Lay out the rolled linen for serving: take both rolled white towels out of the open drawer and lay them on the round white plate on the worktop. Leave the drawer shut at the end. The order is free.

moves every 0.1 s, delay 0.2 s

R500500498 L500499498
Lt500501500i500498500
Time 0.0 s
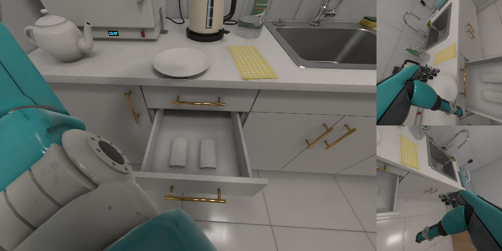C550 R538504283500600500575500566063t510492581i514569582m503570583r492570580l481569568e547487225 L493508324500600500425500434064t510508581i514430582m503430583r492430580l481431568e441503292

Lt500505498i500493497m500496498r500498499
Lt500511494i500488493m500490494r500493496l500496498
Lt499514491i500482488m500487492r500487492l499492494
Lt500512490i500489491m500488492r500486491l498488490
Li500492493m500491493r500491494l498489489
Li500496496r500494495l499493492
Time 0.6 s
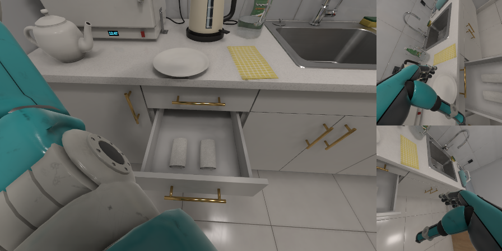C550 R538504283500600500575500566063t510492581i514569582m503570583r492570580l481569568e547487225 L493508324500600500425500434064t510520575i514417575m503419576r492420575l481426564e441503292

Li500498498m500497498
Lt500500501i500502501m500501501r500500499l500499499
L501505499501501500500t500496504i500507505m500505504r500505504l501505505
L504514500501503500500t500496504r500505504l501504505
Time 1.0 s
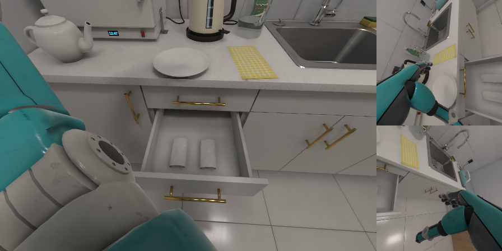C550 R538504283500600500575500566063t510492581i514569582m503570583r492570580l481569568e547487225 L493508324500600500425500434064t510524570i514412570m502412571r492412569l480419557e441503292

L508526502501507500500i500505504m500505504r500505504l501504504
L512537504502511501500t500498502i500505503m500505504r500505503
L515545506502513501500
L516549507502514500500t500498501i500502501
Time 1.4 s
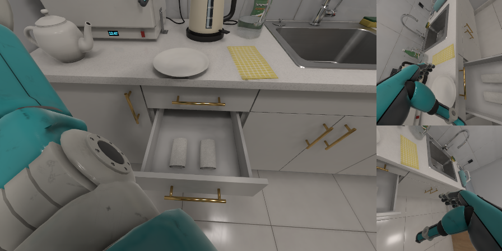C550 R538504283500600500575500566063t510492581i514569582m503570583r492570580l481569568e547487225 L497519325499600502419501441064t510520574i514420576m503419576r492419574l481424562e440510297

L515551507502515500500t500497502m500501500
L514551506503515501500t500491505i500506503m500504501
L513551504503514502500t500500501i500500501m500500499e511547511
L512552502503514502500t500493503i500504502m500502501e509545505
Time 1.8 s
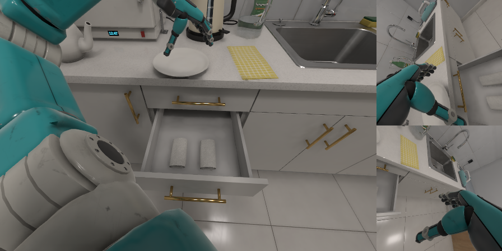C550 R538504283500600500575500566063t510492581i514569582m503570583r492570580l481569568e547487225 L503540329499600505408501460064t510516577i514423577m503422578r492421575l481424563e442528304

L511553500503513502500t500502498i500497498m500498499
L511552498503513502500t500502499
L511552497503512502500
L512552496504511501500m500499500
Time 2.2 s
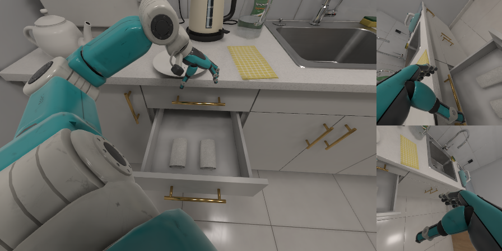C550 R537504282500600500575500566063t510492581i514569582m503570583r492570580l481569568e547487225 L508560330498600509403500476064t510514578i514424578m503423578r492421575l481424562e445543304

L513551495504511501500
L515551494504511501500
L516550494504509500500
L517550494504508499500
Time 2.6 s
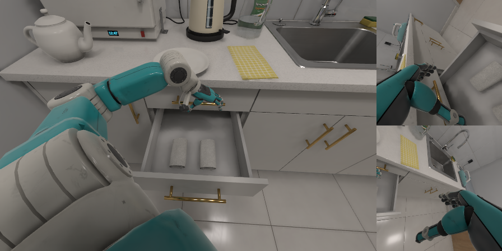C550 R537504283500600500575500566063t510492581i514569582m503570583r492570580l481569568e547486225 L514582329498599514400499493064t510517577i514422577m503421578r492421575l481424562e449555302

L516549494503507499500
L514547495503506499500
L509539497502504500500
L504529498
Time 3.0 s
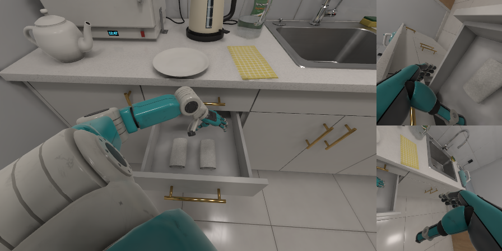C550 R537504283500600500575500566063t510492581i514569582m503570583r492570580l481569568e547486225 L521604327501598519400500505064t510517577i514422577m503421578r492421575l481424562e457566298

L501517498
hold
hold
hold
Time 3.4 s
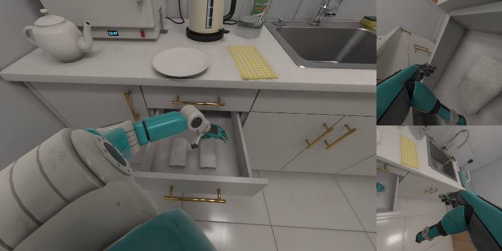C550 R537504283500600500575500566063t510492581i514569582m503570583r492570580l481569568e546486225 L522615327501598520400500507064t510517577i514422577m503421578r492421575l481424562e460569297

L500499499
L499500498
L497506496501501500500
L494514495
L493523495501500500500
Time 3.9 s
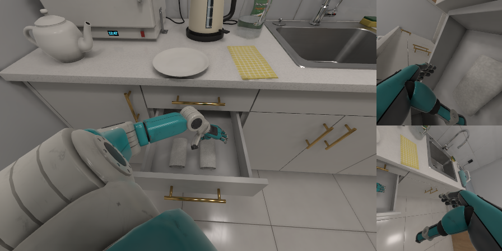C550 R537504283500600500575500566063t510492581i514569582m503570583r492570580l481569568e547486225 L522616327501598521400500508064t510517577i514422577m503421578r492421575l481424562e459569296

L495529496501500500500
L497532497
L499531497
L500525498
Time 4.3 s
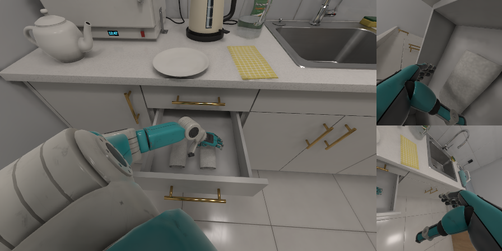C550 R537504283500600500575500566063t510492581i514569582m503570583r492570580l481569568e547486225 L520628326501598522400500508064t510517577i514422577m503421578r492421575l481424562e462573293

L500517499
L499508499
L500502498
hold
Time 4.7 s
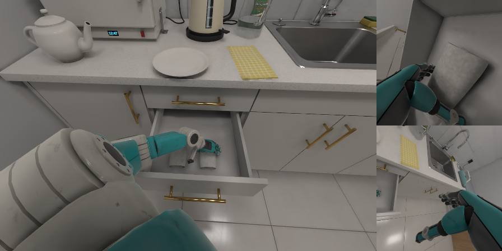C550 R537504283500600500575500566063t510492581i514569582m503570583r492570580l481569568e546486225 L520636326501598522400499508064t510517577i514422577m503421578r492421575l481424562e467575292

hold
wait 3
L499497498
hold
hold
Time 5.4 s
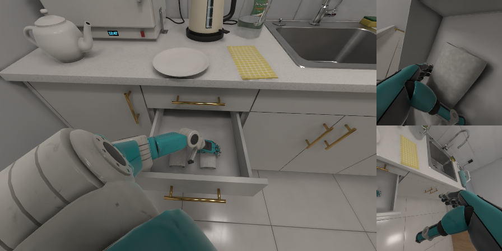C550 R537504283500600500575500566063t510492581i514569582m503570583r492570580l481569568e547486225 L520636325501598522400499508064t510517577i514422577m503421578r492421575l481424562e466575292

hold
Lt500496502i500506504m500507504r500506504l500507505
Lt500488505i500511506m500512505r500511505l500515509
Lt500488505i500512505m500512504r500511505l500514508
Li500513503m500511502r500511502l500510504
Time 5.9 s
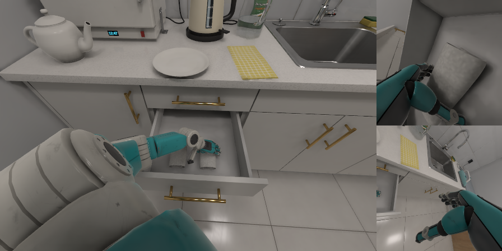C550 R537504283500600500575500566063t510492581i514569582m503570583r492570580l481569568e547486225 L520636325501598522400499508064t510515578i514424579m503424580r492424577l482429566e466575292

Lt500490501i500509501m500512501r500513501l500512501
Lt500492500i500513500m500512500r500512500l500512500
Li500512500m500512500r500512500l500504500
Lt500490500i500511500m500512500r500511500l500503500
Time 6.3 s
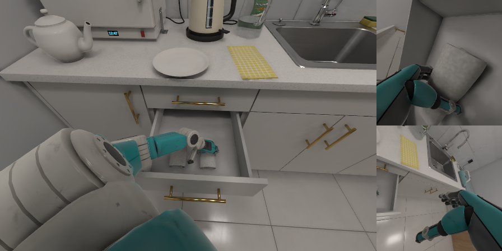C550 R537504283500600500575500566063t510492581i514569582m503570583r492570580l481569568e547486225 L520636325501598522400499508052t510501583i514439583m503440583r492440580l482447572e466575292

Lt500488500i500505500m500505500r500505500
Lt500488500i500505500m500505500r500505500
Lt500496499i500505499m500503499r500507500l500506500
Lt501488497i500510498m500507498r500509500l500507500
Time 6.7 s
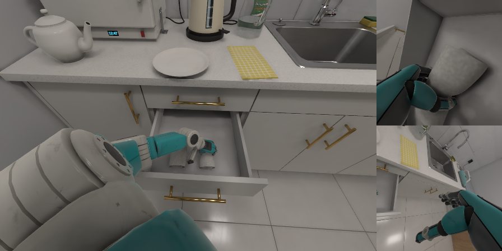C550 R537504283500600500575500566063t510492581i514569582m503570583r492570580l481569568e547486225 L520636325501598522400499508029t510489582i514451583m503451583r492451580l482451572e466575292

Lt502481494i500514496m500509497r500508500l500507500
Lt502481495m500508498
L500497498t501485496i500510498m500507499r500505500l500504500
L500489498t500494499i500506499r500505499l500504500
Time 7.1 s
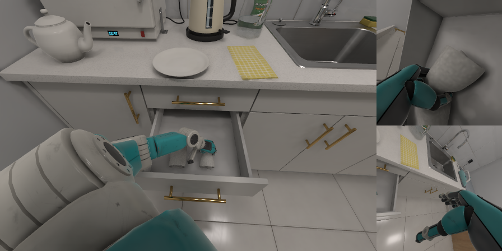C550 R537504283500600500575500566063t510492581i514569582m503570583r492570580l481569568e546486225 L520636325501598522400499508011t511479580i514460581m503458581r492459581l481459572e466575292

L499479499t500497500m500504500r500505499l500504500
L499466499500499500500t499498500i499505499m500504500r500506499l501505500
L499455499500498500500t499499500i499504500m500503500
L498448500500496501500t499499500i500503500
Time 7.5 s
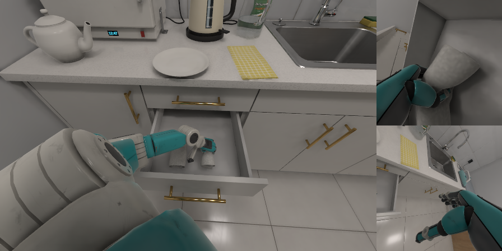C550 R537504283500600500575500566063t510492581i514569582m503570583r492570580l481569568e546486225 L519630325501598522400499508008t511479581i514462582m502462582r491463581l481463572e461573293

L497446501500494501500t499499500r501504499l500502500
L497446502500493501500l500502500
L497446503500492502500t499498500m500501500
L498446503500492502500t499498500i500502500e499485511
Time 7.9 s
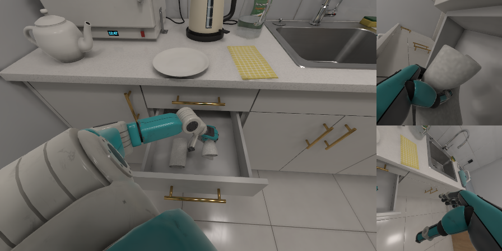C550 R537504283500600500575500566063t510492581i514569582m503570583r492570580l481569568e547486225 L519608326499598522400498501010t511482582i514462583m502463582r491466581l482466573e454565298

L498446504500492502500t499498500
L498447506500491502500l500501499
L499447507500491502500m500502500r500503500
L499447510500491501500l500501500
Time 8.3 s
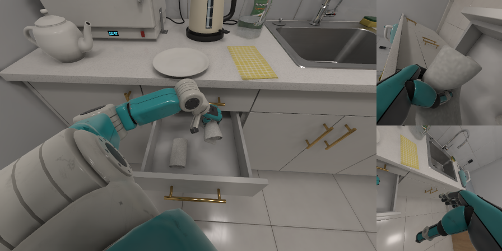C550 R537504283500600500575500566063t510492581i514569582m503570583r492570580l481569568e547486225 L518586328493598521401495489011t510484582i514463583m502463582r492467581l482467573e454558303

L499448513501491501500
L498450519502491500500l501501500
L497454524502491498500
L495461532503490496500
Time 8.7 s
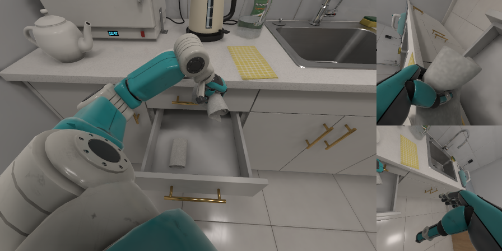C550 R537504283500600500575500566063t510492581i514569582m503570583r492570580l481569568e547486225 L517564334489597520403494476011t510484582i514463583m502465583r491468581l481468572e460550309

L492468538505489494500
L488476543506488492500
L484483546506487491500
L482490547507487490500
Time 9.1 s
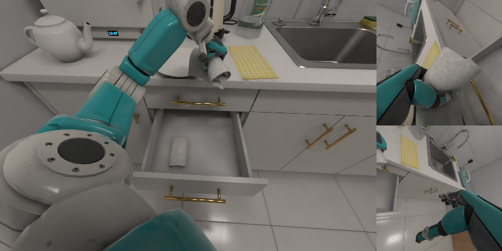C550 R537504283500600500575500566063t510492581i514569582m503570583r492570580l481569568e547486225 L514548351493597524409504459011t510484582i514463583m502465583r491469581l482468572e465544312

L482495547507487490500
L482499546507488490500
L484502541507489491500
L488504531505492494500
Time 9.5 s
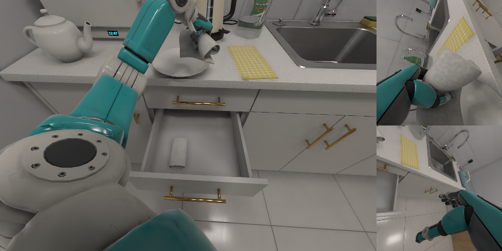C550 R537504282500600500575500566063t510492581i514569582m503570583r492570580l481569568e547486225 L507545372502595532419520444011t510484582i514463583m502465583r491469581l482468572e468541313

L493505520503495497500i499502500
L497503509l500501500
Lr500502499
L500500498501500500500t500496499
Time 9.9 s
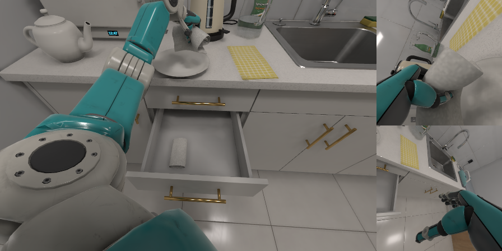C550 R537504282500600500575500566063t510492581i514569582m503570583r492570580l481569568e547486225 L504546382505593536426527439011t510484582i514463583m502465583r491469581l482468572e472538313

L500500497i500502499m500501500
Lr501502499
hold
hold
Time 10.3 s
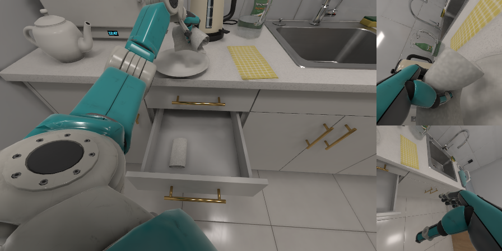C550 R537504282500600500575500566063t510492581i514569582m503570583r492570580l481569568e547486225 L504547383505593537426528439010t509484582i514464583m502465583r491469581l482469572e472538313

L499500497
L499506496
L499513496
L499519496
L500521497
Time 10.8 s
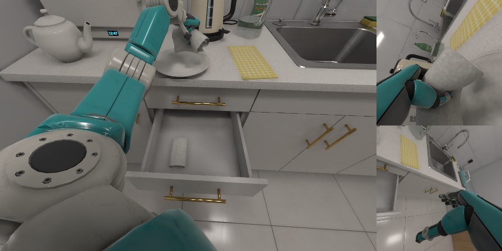C550 R537504282500600500575500566063t510492581i514569582m503570583r492570580l481569568e547486225 L503550382505593537426528439010t509484582i514464583m502465583r491470581l482469572e470540313

L500520497
L500516497
L499509497
hold
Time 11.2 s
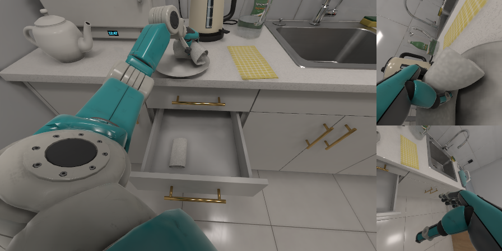C550 R537504282500600500575500566063t510492581i514569582m503570583r492570580l481569568e547486225 L504559382505593537426528439010t509484582i514464583m502465583r491470581l482469572e469545312

hold
L500499497
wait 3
L500499496
hold
hold
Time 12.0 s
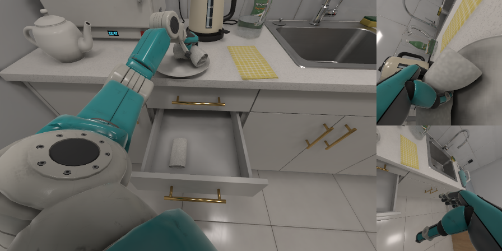C550 R537504282500600500575500566063t510492581i514569582m503570583r492570580l481569568e547486225 L504559382505593537426528439010t509484582i514464583m502465583r491470581l482469572e469545312

hold
Lt500500501i500498501m500497501r499497501l498497501
Lt500513501i501482502m500480502r497479503l494481502
Lt499527497i501468498m500465499r498461499l496463495
Lt500529494i500464493m501463494r500461494l502462489
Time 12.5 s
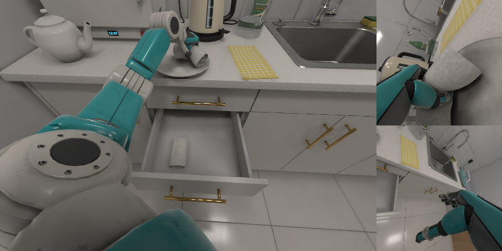C550 R537504282500600500575500566063t510492581i514569582m503570583r492570580l481569568e547486225 L504559382505593537426528439013t509485583i514462584m502463584r491467582l481467573e468546312

Lm501475493r503474493
Lt501510496m501488495r503489495l503489493
Lm500495498r502494497l502495497
Lr501496498
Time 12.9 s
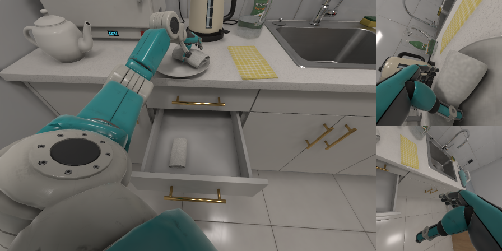C550 R537504282500600500575500566063t510492581i514569582m503570583r492570580l481569568e547486225 L504559382505593537426528439064t509514578i514424579m503424579r490426578l480427564e468546312

Li500499499
Ll500499499
L499498497t499500500
Lt500500499
hold
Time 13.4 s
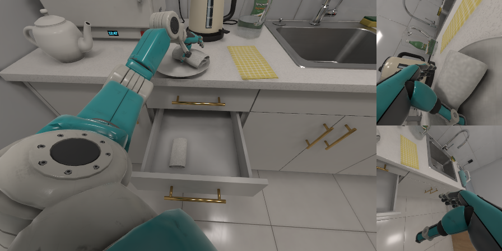C550 R537504282500600500575500566063t510492581i514569582m503570583r492570580l481569568e547486225 L504559382505593537426528439064t510517577i514422577m503421578r492421575l481424562e468546312

L500498497
L500494497
L500487497
L499477494500501500500
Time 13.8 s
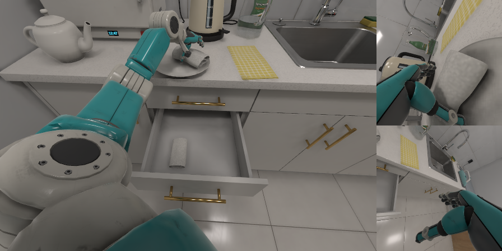C550 R537504282500600500575500566063t510492581i514569582m503570583r492570580l481569568e547486225 L504559382505593537426528439064t510517576i514422577m503421578r492421575l481423561e468545312

L499465488499503500500
L498466477498507502500
L497478463496512504500
L497492454495516505500
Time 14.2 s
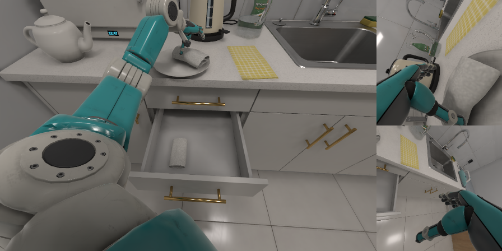C550 R537504282500600500575500566063t510492581i514569582m503570583r492570580l481569568e547486225 L503548379506593535424527441064t510517576i514422577m503421578r492421575l481423561e467541313

L499502452495517505500
L501511452494517506500
L503518453494516506500
L503525455494516506500
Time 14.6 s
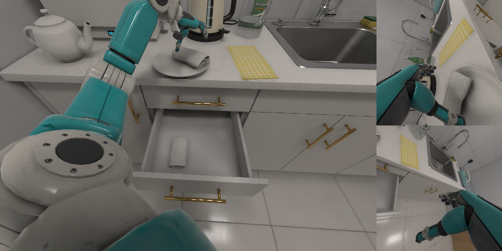C550 R537504282500600500575500566063t510492581i514569582m503570583r492570580l481569568e547486225 L503546358505596527409516461064t510517576i514422577m503421578r492421575l481423561e457544310

L503533458493515507500
L502540463493514507500
L501544469494512506500
L497547475494510505500
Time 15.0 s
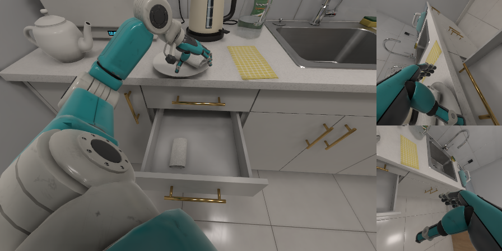C550 R537504282500600500575500566063t510492581i514569582m503570583r492570580l481569568e547487225 L504557343501598519402505479064t510517576i514422577m503421578r492421575l481423561e450550305

L493549480495508505500
L489550484496507504500
L485550486496507504500
L482549488497506503500
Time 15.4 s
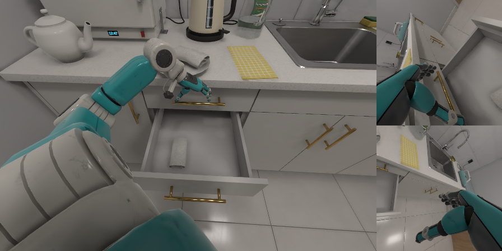C550 R537504283500600500575500566063t510492581i514569582m503570583r492570580l481569568e547486225 L502578334496599511400497492064t510517576i514422577m503421578r492421575l481423561e446559298

L480548489498506503500
L481547490499505503500
L483546491499505502500
L487539493
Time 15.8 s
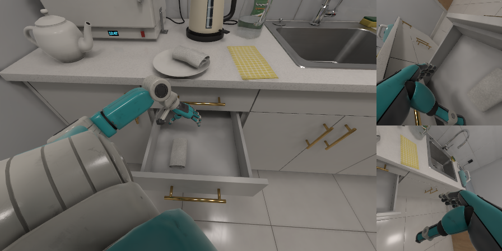C550 R537504283500600500575500566063t510492581i514569582m503570583r492570580l481569568e547487225 L495599329492599508400492502064t510517576i514422577m503421578r492421575l481423561e443565290

L492529495500502501500
L497517497
hold
L500500499
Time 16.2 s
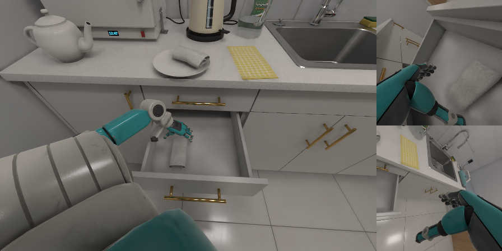C550 R538504283500600500575500566063t510492581i514569582m503570583r492570580l481569568e547487225 L490614327491599507401490506064t510517576i514422577m503421578r492421575l481423561e444568287

hold
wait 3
L500499500
hold
hold
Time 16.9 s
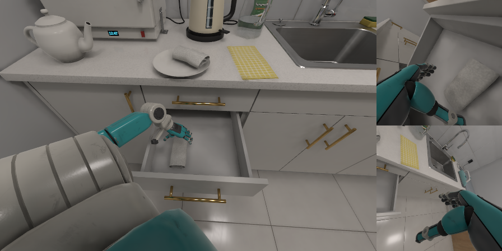C550 R538504283500600500575500566063t510492581i514569582m503570583r492570580l481569568e547487225 L490615327491599507401490506064t510517576i514422577m503421578r492421575l481423561e445568287

hold
L499506499
L499514499500501500500
L499522499
L500528499
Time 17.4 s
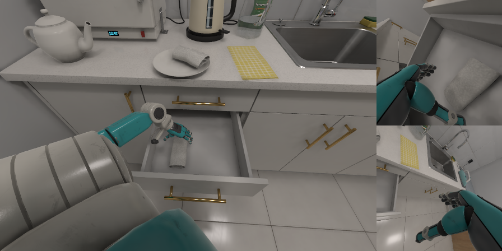C550 R538504283500600500575500566063t510492581i514569582m503570583r492570580l481569568e547487225 L490617328491599507401490506064t510517576i514422577m503421578r492421575l481423561e446569287

L500531499500500501500
L500531499
L500525499
L500517498
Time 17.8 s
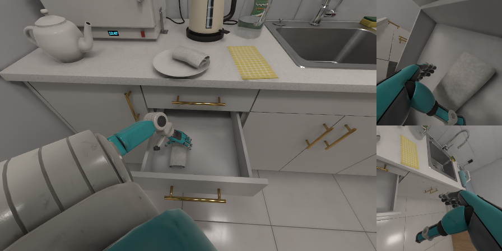C550 R538504283500600500575500566063t510492581i514569582m503570583r492570580l481569568e547487225 L490631328490599507401489507064t510517576i514422577m503421578r492421575l481423561e452574287

L500508498
L500502498
hold
hold
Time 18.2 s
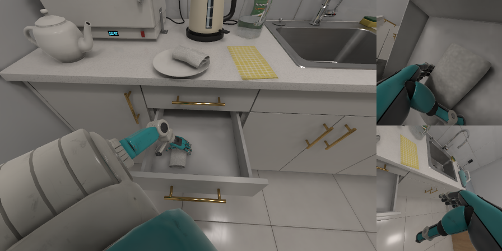C550 R537504283500600500575500566063t510492581i514569582m503570583r492570580l481569568e547487225 L490636328490599507401489507064t510517576i514422577m503421578r492421575l481423561e455575287

Lt500492505i500511506m500513505r500513505l500510507
Lt500489506
Li500512505m500512504r500512504l500510507
Lt500488502i500511502m500510501r500511501l501508504
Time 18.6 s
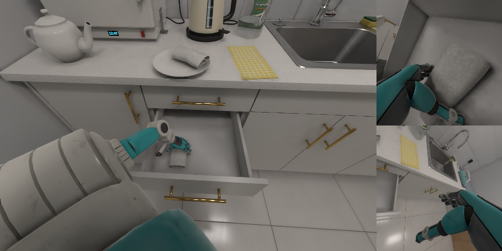C550 R537504283500600500575500566063t510492581i514569582m503570583r492570580l481569568e547487225 L490636328490599507401489507064t510511580i514429581m503429582r492430579l481430567e455575287

Lt500489500i500513500m500513500r500512500l501506503
Lt500492500i500511500m500512500r500511500l500505502
Lt500489500i500511500m500512500r500512500l500509502
Lt500488500i500511500m500511500r500505500l500514501
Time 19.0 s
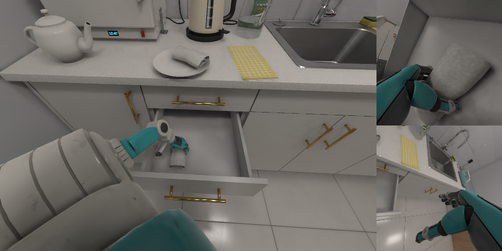C550 R537504283500600500575500566063t510492581i514569582m503570583r492570580l481569568e547487225 L490636328490599507401490507044t510497582i514444583m503444583r492445580l482439571e455575287

Lt500489500i500505500m500505500r500505500l500508500
Lt500495500i500506500m500504500r500504500l500504500
Lt500497500r500503500l500502500
Li500503500m500501500r500506500l500506500
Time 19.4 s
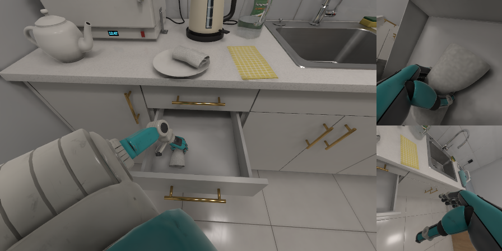C550 R537504283500600500575500566063t510492581i514569582m503570583r492570580l481569568e547487225 L490636328490599507401489507028t510488582i514451583m503451583r492452581l482450572e455575287

Lt501488497i500507498m500504499r500506500l500507500
Lt502479494i500511497m500506498
L500495499t502478493i500512497m500507498l500503500
L500486499r500503499l500502500
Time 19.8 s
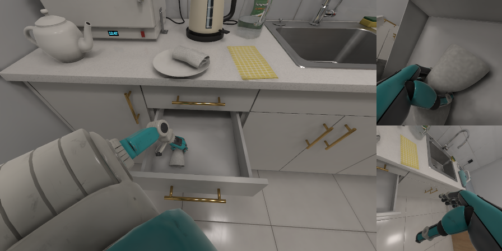C550 R537504283500600500575500566063t510492581i514569582m503570583r492570580l481569568e547487225 L490636328490599507401489507017t511482581i514456582m503455582r492457581l482456572e455575287

L500472499t500491497i500507498r500504499l500503500
L500459499499499501500t499496499i500505499m500502500r500505500l500504500
L501450500498496502500t499498500i500504500r500504500
L502446501498493503500t498499501i500503500m500501501
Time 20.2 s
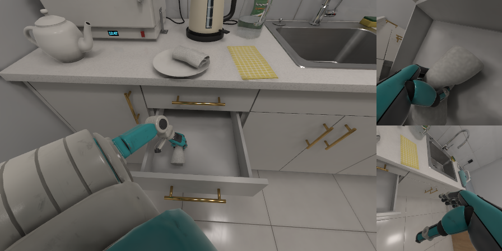C550 R537504283500600500575500566063t510492581i514569582m503570583r492570580l481569568e547487225 L490625328489599507401489507009t512477580i514458582m502458581r492460581l482459572e449572287

L504445502497491505500t498500500r500503499l500502500
L505445502496490505500l500502500
L505445502495490504500t499498500m500501500r500503500l500502500e500483516
L505445501495490504500t499498500i500501500
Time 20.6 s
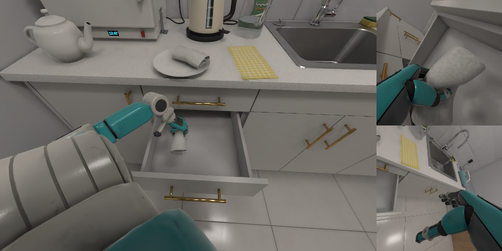C550 R538504283500600500575500566063t510492581i514569582m503570583r492570580l481569568e547487225 L491603329483598501402483495012t511480582i514459583m502459582r492462581l482461572e444563292

L506445501494489503500t499498500
L506445502495489501500r500502499l500501500
L505445503495490499500m500501500
L504445504496490497500t500498500
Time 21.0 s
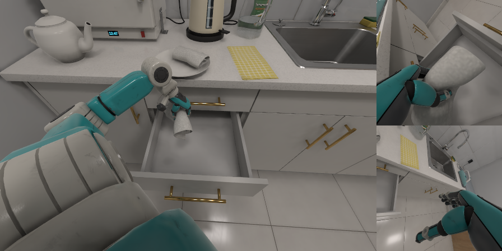C550 R538504283500600500575500566063t510492581i514569582m503570583r492570580l481569568e547487225 L494580330479597490404478482013t510481582i514459583m502459582r491464581l482463572e445555299

L503447510499490494500
L501450517502490491500l500501500
L497456525505489490500i500502500r500502500
L493466534508488490500m500501500
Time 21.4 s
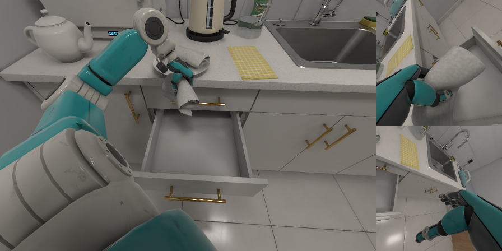C550 R538504283500600500575500566063t510492581i514569582m503570583r492570580l481569568e547487225 L496557335489598486406485468013t510482583i514459583m502460583r491464580l482463572e447544305

L491476540510488492500
L490485544511487494500t500497499l500501500
L490491546511486497500i500502499m500501500
L490497547510486499500
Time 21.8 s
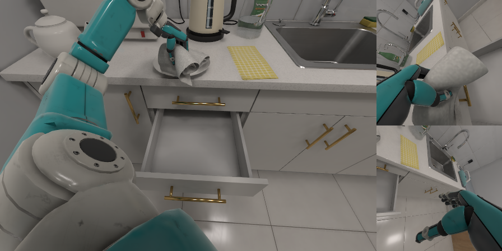C550 R538504283500600500575500566063t510492581i514569582m503570583r492570580l481569568e547487225 L493546352503600498413501451012t510482582i514459583m502460583r491465581l482464573e450538308

L492501540508488500500
L496504528505493501500
L498504516503497501500
hold
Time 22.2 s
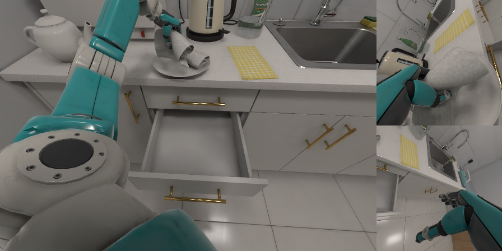C550 R538504282500600500575500566063t510492581i514569582m503570583r492570580l481569568e547487225 L489546370504600508422508438012t510482582i514460583m502461583r491465581l482465573e460536312

L500500499501499501500
hold
hold
hold
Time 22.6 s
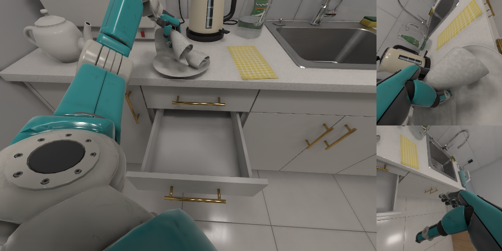C550 R537504282500600500575500566063t510492581i514569582m503570583r492570580l481569568e547486225 L489547372502599510423508437012t510482582i514460583m502461583r491465581l482465573e462535312

hold
L500500496
hold
L500500496
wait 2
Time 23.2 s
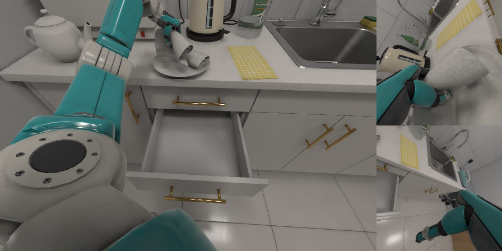C550 R537504282500600500575500566063t510492581i514569582m503570583r492570580l481569568e547486225 L489547372502599510423508437012t510482582i514460583m502461583r491465581l482465573e461536312

hold
L500506498
L500514498
L500519497
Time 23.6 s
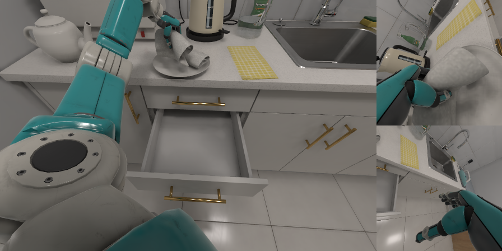C550 R537504282500600500575500566063t510492581i514569582m503570583r492570580l481569568e547486225 L489548371502599510423508437012t510482582i514460583m502461583r491465581l482465573e461536312

L500521497
L500520497
L500516497
L500509497
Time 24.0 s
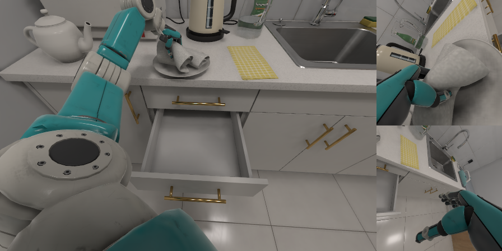C550 R537504282500600500575500566063t510492581i514569582m503570583r492570580l481569568e547486225 L489558371502599510423508437012t510482582i514460583m502461583r491465581l482465573e458541311

hold
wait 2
Lt500499500i500499500m500498500r500499500l499498500
Lt500509502i500489502m500488502r500486502l498489501
Lt500520501i500478501m500477501r500473501l498476499
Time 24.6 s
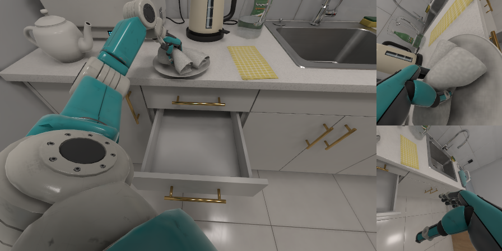C550 R538504282500600500575500566063t510492581i514569582m503570583r492570580l481569568e547487225 L489559371502599510423508437012t510482582i514459583m502460583r491465581l482464573e457542310

Lt500522499i500477499m500476499r500472499l500476498
Lt500515498r501482498l501483496
Lr501491498l501491497
Ll501495498
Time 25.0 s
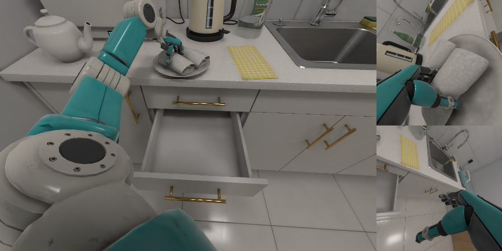C550 R537504282500600500575500566063t510492581i514569582m503570583r492570580l481569568e547487225 L489559371502599510423508437058t510503583i514435583m502436583r491436581l480438571e457542310

Ll501496498
L500498498
hold
hold
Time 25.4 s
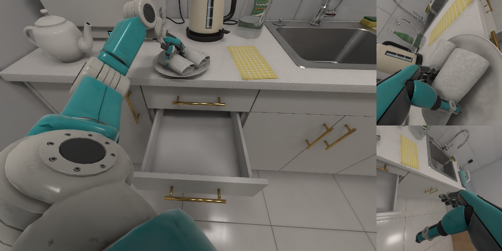C550 R537504282500600500575500566063t510492581i514569582m503570583r492570580l481569568e547487225 L489559371502599510423508437062t510505582i514434582m502433582r492433581l482434569e458542310

L499499497
L499496497
L499491497
L500484497
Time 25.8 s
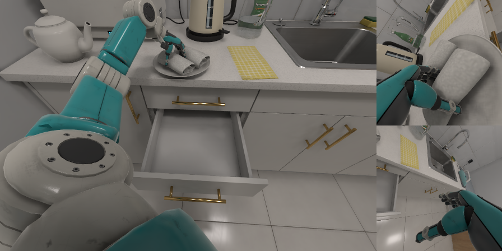C550 R537504282500600500575500566063t510492581i514569582m503570583r492570580l481569568e547487225 L489558371502599510423508437062t510505582i514433582m502433582r492433581l482433569e458541310

L500474497
L500469493
L499470487
L498476483
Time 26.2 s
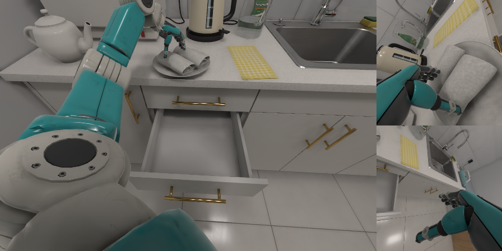C550 R538504282500600500575500566063t510492581i514569582m503570583r492570580l481569568e547486225 L489547370502599510423508437062t510505582i514433582m502433582r492433580l482433569e460537312

L499485484
L499493488
L500497493
hold
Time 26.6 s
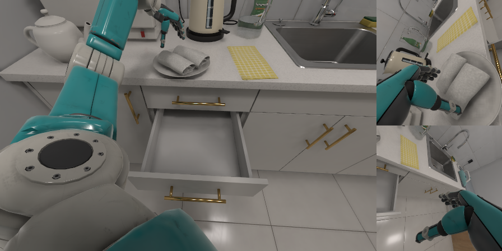C550 R537504282500600500575500566063t510492581i514569582m503570583r492570580l481569568e547486225 L489542366502599510423508437062t510505582i514433582m502433582r492433580l482433569e457536311

hold
hold
L504504491500501500500t500495500i500506500m500506500r500504500l500504502
L510508482500502500500
L519511472499503500500i500506500m500505500r500504500l500504502
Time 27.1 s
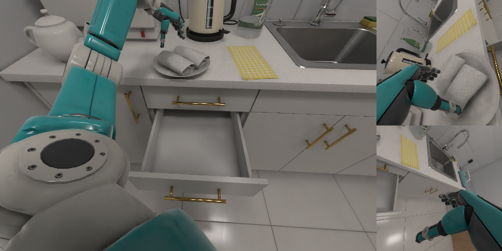C550 R538504282500600500575500566063t510492581i514569582m503570583r492570580l481569568e547487225 L490542364502599510423508437060t510504582i514435583m502435582r492433580l482434569e455537310

L528512465498504500500t500496500i500506500m500505500r500504500l500504502
L534512461498504500500t500495500i500506500m500505500r500504500l500504501
L537512460498504500500t500495500i500506500m500505500r500504500l500505501
L539513460498504501500t500495500i500506500m500505500r500504500l500506500
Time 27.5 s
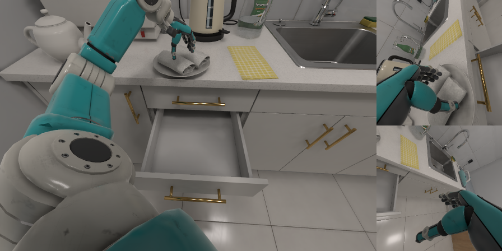C550 R538504282500600500575500566063t510492581i514569582m503570583r492570580l481569568e547487225 L503548349502600508419506442044t510497582i514444583m502443582r492440580l482441572e451540308

L539513461498504502500t500495500i500505500m500505500r500504500l500506500
L538514462499503502500t500495500i500505500m500505500r500505500l500505500
L537516462499503502500t500496500i500505500m500505500r500505500l500505500
L536518461499503502500t500496500i500505500m500505500r500505500l500506500
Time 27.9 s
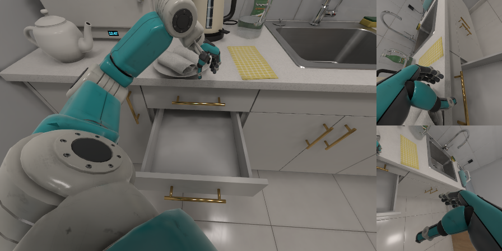C550 R538504283500600500575500566063t510492581i514569582m503570583r492570580l481569568e547487225 L517553335500600506416503445034t510492582i514450583m502448583r492444580l482447572e458546310

L535520461500502502500t500496500i500504500m500505500r500505500l500505500
L533523461500502502500t500496500i500504500m500505500r500505500l500505500
L530525460500502503500t500495500i500504500m500505500r500505500l500505500
L526528460500502503500t500495500i500504500m500505500r500505500l500505500
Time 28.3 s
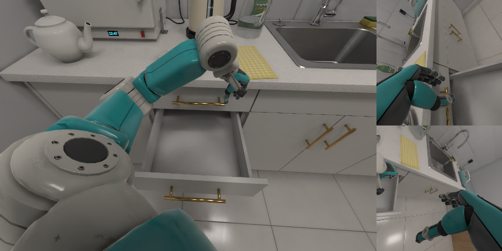C550 R537504283500600500575500566063t510492581i514569582m503570583r492570580l481569568e547486225 L532562319497600505415500448023t510488582i514456583m502454583r492450580l482454572e471553310

L523531460500502502500t500495500i500505500m500505500r500505500l500505500
L517534460500503502500t500495500i500505500m500505500r500506500l500505500
L512536459501503501500t500495500i500505500m500505500r500506500l500505500
L505537459501503500500t500495500i500505500m500505500r500506500l500505500
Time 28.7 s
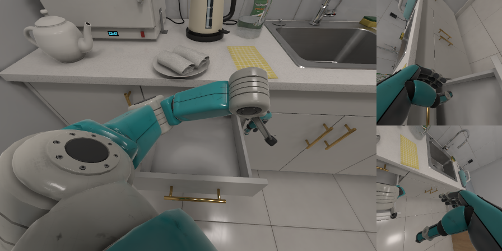C550 R537504283500600500575500566063t510492581i514569582m503570583r492570580l481569568e546486225 L541576303493600505413496451012t510482582i514461583m502460583r492457581l482460572e481561305

L499538460500504499500t500495500i500505500m500505500r500506500l500505500
L492538461500504498500t500495500m500505500r500506500
L485538462500505497500t500494500r500505500
L479537464499506496500t500494500
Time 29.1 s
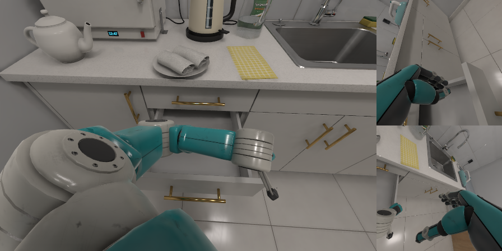C550 R537504283500600500575500566063t510492581i514569582m503570583r492570580l481569568e546486225 L541592287494600507411498455000t510476582i514466583m502466583r492464581l482466572e480571297

L475536467498507495500t500495498i499504499m500502499e470509489
L473537472498508494500t501489495i499507497m501503498
L474538479498508494500
L481534489498506495500t501495498i500504498m500501499
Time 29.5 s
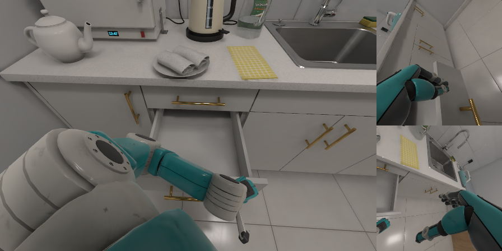C550 R537504283500600500575500566063t510492581i514569582m503570583r492570580l481569568e546487226 L531608273502600505407504464000t509472582i514468583m502468582r492467581l482467572e467575292

L489527498i499503499
L496515501499501499500
L499505500
hold
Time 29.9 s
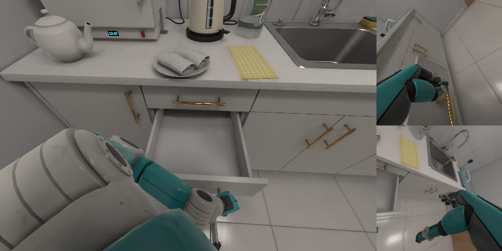C550 R538504283500600500575500566063t510492581i514569582m503570583r492570580l481569568e547487226 L526619271507600502405507470000t509472582i514467583m502468582r492467581l482467572e460575290

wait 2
L500499499
L500499500
L500499501i500504499
L500499500
hold
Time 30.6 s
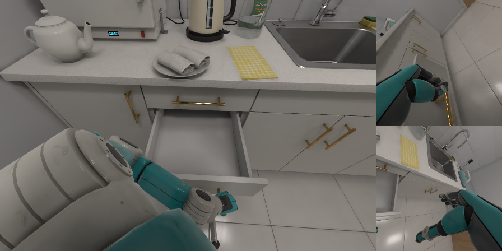C550 R537504283500600500575500566063t510492581i514569582m503570583r492570580l481569568e547487226 L526619271507600502405507470000t509472582i514467583m502468582r492467581l482467572e460575290

hold
L499499506501498499500
L498499514501496497500i500503499
L498500519502494496500
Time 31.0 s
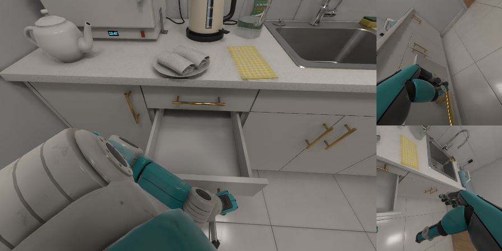C550 R537504283500600500575500566063t510492581i514569582m503570583r492570580l481569568e547487226 L526619273508600503406509468000t509472582i514467583m502468582r492467581l482467572e460575290

L498500522502493496500
L498500523502493496500
L498499525502493495500
L497500534503490495500
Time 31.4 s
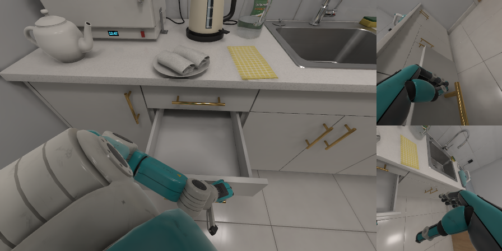C550 R537504282500600500575500566063t510492581i514569582m503570583r492570580l481569568e547487226 L526619282514599506410515460000t509472582i515467583m502468582r492467581l486468571e457572292

L496500541504488494500e495491507
L495500546504487492500
L495500549505486492500
L495500550506485492500i499504499
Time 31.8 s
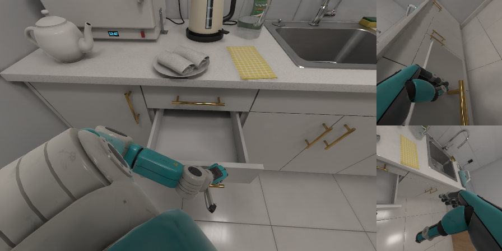C550 R537504283500600500575500566063t510492581i514569582m503570583r492570580l481569568e547487226 L525619298521597513418525448000t509472582i515467583m502468582r492467581l487468571e454569294

L496500550506485492500
L496500550507485493500
L496500550507485493500
L496499550507486494500e513505502
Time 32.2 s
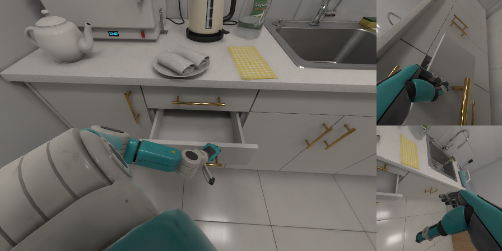C550 R537504283500600500575500566063t510492581i514569582m503570583r492570580l481569568e547487226 L524620321527592529436540434000t509472582i514467583m502468582r492468580l485468572e455570294

L496499549507486494500e517506502
L496499547508486494500e521508500
L496500543507487495500e524508500
L497500537506489496500
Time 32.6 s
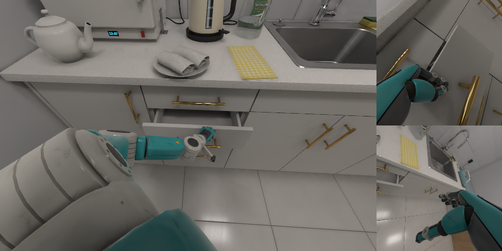C550 R537504283500600500575500566063t510492581i514569582m503570583r492570580l481569568e547487226 L522619342527586544454552428000t509472582i514467583m502468582r493470580l482467572e461572294

L498499530505491497500
L499499521504493498500i499503499
L499499514503495499500
L499498507
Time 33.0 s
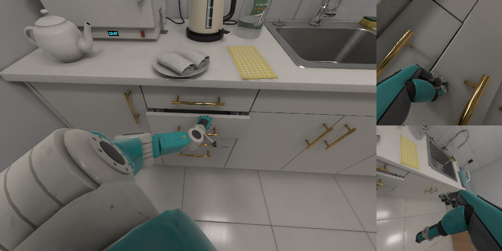C550 R537504283500600500575500566063t510492581i514569582m503570583r492570580l481569568e546487226 L522620353525582552465558426000t509472582i514467583m502469582r492470580l482467572e470574294

hold
hold
hold
L500499501
L500499503t501496498
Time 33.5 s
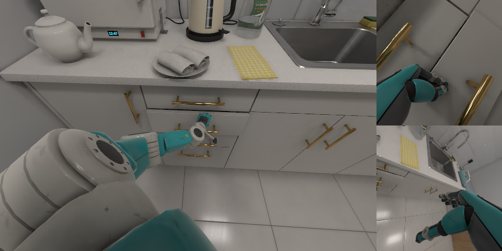C550 R537504283500600500575500566063t510492581i514569582m503570583r492570580l481569568e546487225 L521620355524581554466559426000t509472582i514467583m502469582r492470580l482467572e472574294

L500499504i500503499
L500499505500500500500
L500498505
L500498504
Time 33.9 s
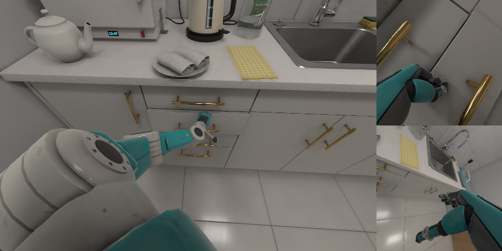C550 R537504283500600500575500566063t510492581i514569582m503570583r492570580l481569568e546487226 L522620358524581554466559426000t509472581i514467583m502469582r492469580l482467572e474574295

L500498503
L500498503
L500498504
L500498504
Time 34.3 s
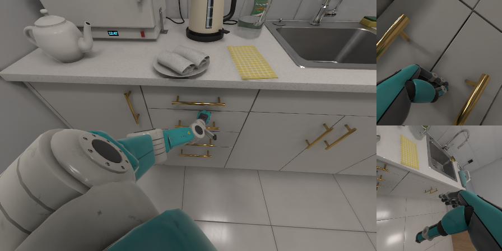C550 R537504282500600500575500566063t510492581i514569582m503570583r492570580l481569568e547486225 L522620360524581554466559426000t509472581i514467583m502468582r492468581l482467572e476573295

L500498498
Lr499497501
hold
hold
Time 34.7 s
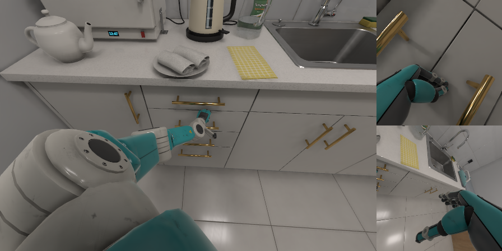C550 R537504283500600500575500566063t510492581i514569582m503570583r492570580l481569568e547487226 L522620361524581554467559426000t510472581i514467583m502469582r492469580l482467572e477573296

hold
hold
L498497490
L498495479t500501501i500498501m500495502r499493502l498495501
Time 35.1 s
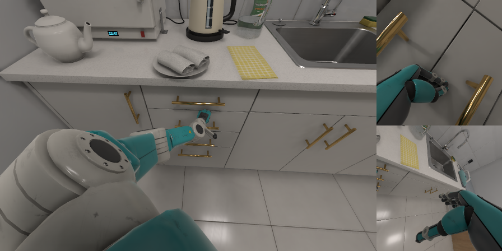C550 R537504283500600500575500566063t510492581i514569582m503570583r492570580l481569568e546487225 L522620360524581554466559426000t509472581i514467583m502469582r492470579l482467572e477573296

L498493465t500518503i502481503m498480504r499481504l496483502
L497491454t500532501i501469501m499467502r498468501l498471498
L497490449t501532499i499471499m501468499r500470499l501472495
L498491451i498480497r502481497
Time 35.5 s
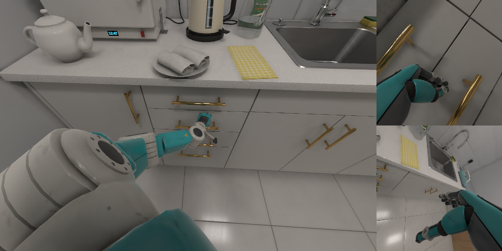C550 R537504282500600500575500566063t510492581i514569582m503570583r492570580l481569568e546486225 L521618350524581554467559426015t509481584i515457585m501457585r491456583l479456574e465575291

L499493462r502491498l502492496
L499495474t500503499l501497498
L499497486r500498499
hold
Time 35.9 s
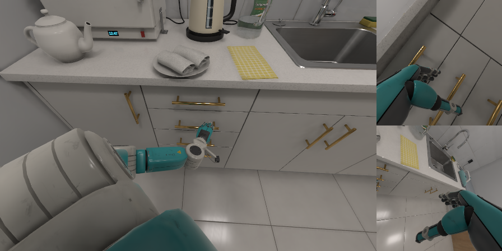C550 R537504283500600500575500566063t510492581i514569582m503570583r492570580l481569568e547487225 L520615332524581554466559426064t510507581i514432583m503431583r492431581l481433569e458577285

hold
hold
hold
hold
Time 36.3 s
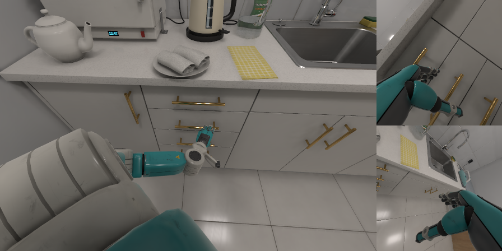C550 R537504283500600500575500566063t510492581i514569582m503570583r492570580l481569568e547487225 L520614330524581554466559426064t510508581i514431582m503430583r492430580l482433569e457577285

hold
hold
hold
hold
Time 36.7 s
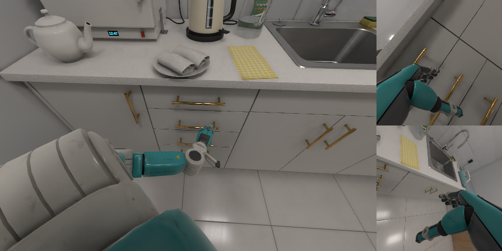C550 R537504283500600500575500566063t510492581i514569582m503570583r492570580l481569568e547487225 L520614330524581554466559426064t510508581i514431582m503430583r492430580l482433568e457577285

hold
hold
hold
hold
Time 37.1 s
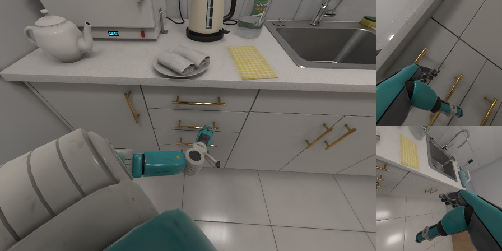C550 R537504283500600500575500566063t510492581i514569582m503570583r492570580l481569568e547487225 L520614330524581554466559426064t510508581i514431582m503430583r492430580l482433568e457577285

done
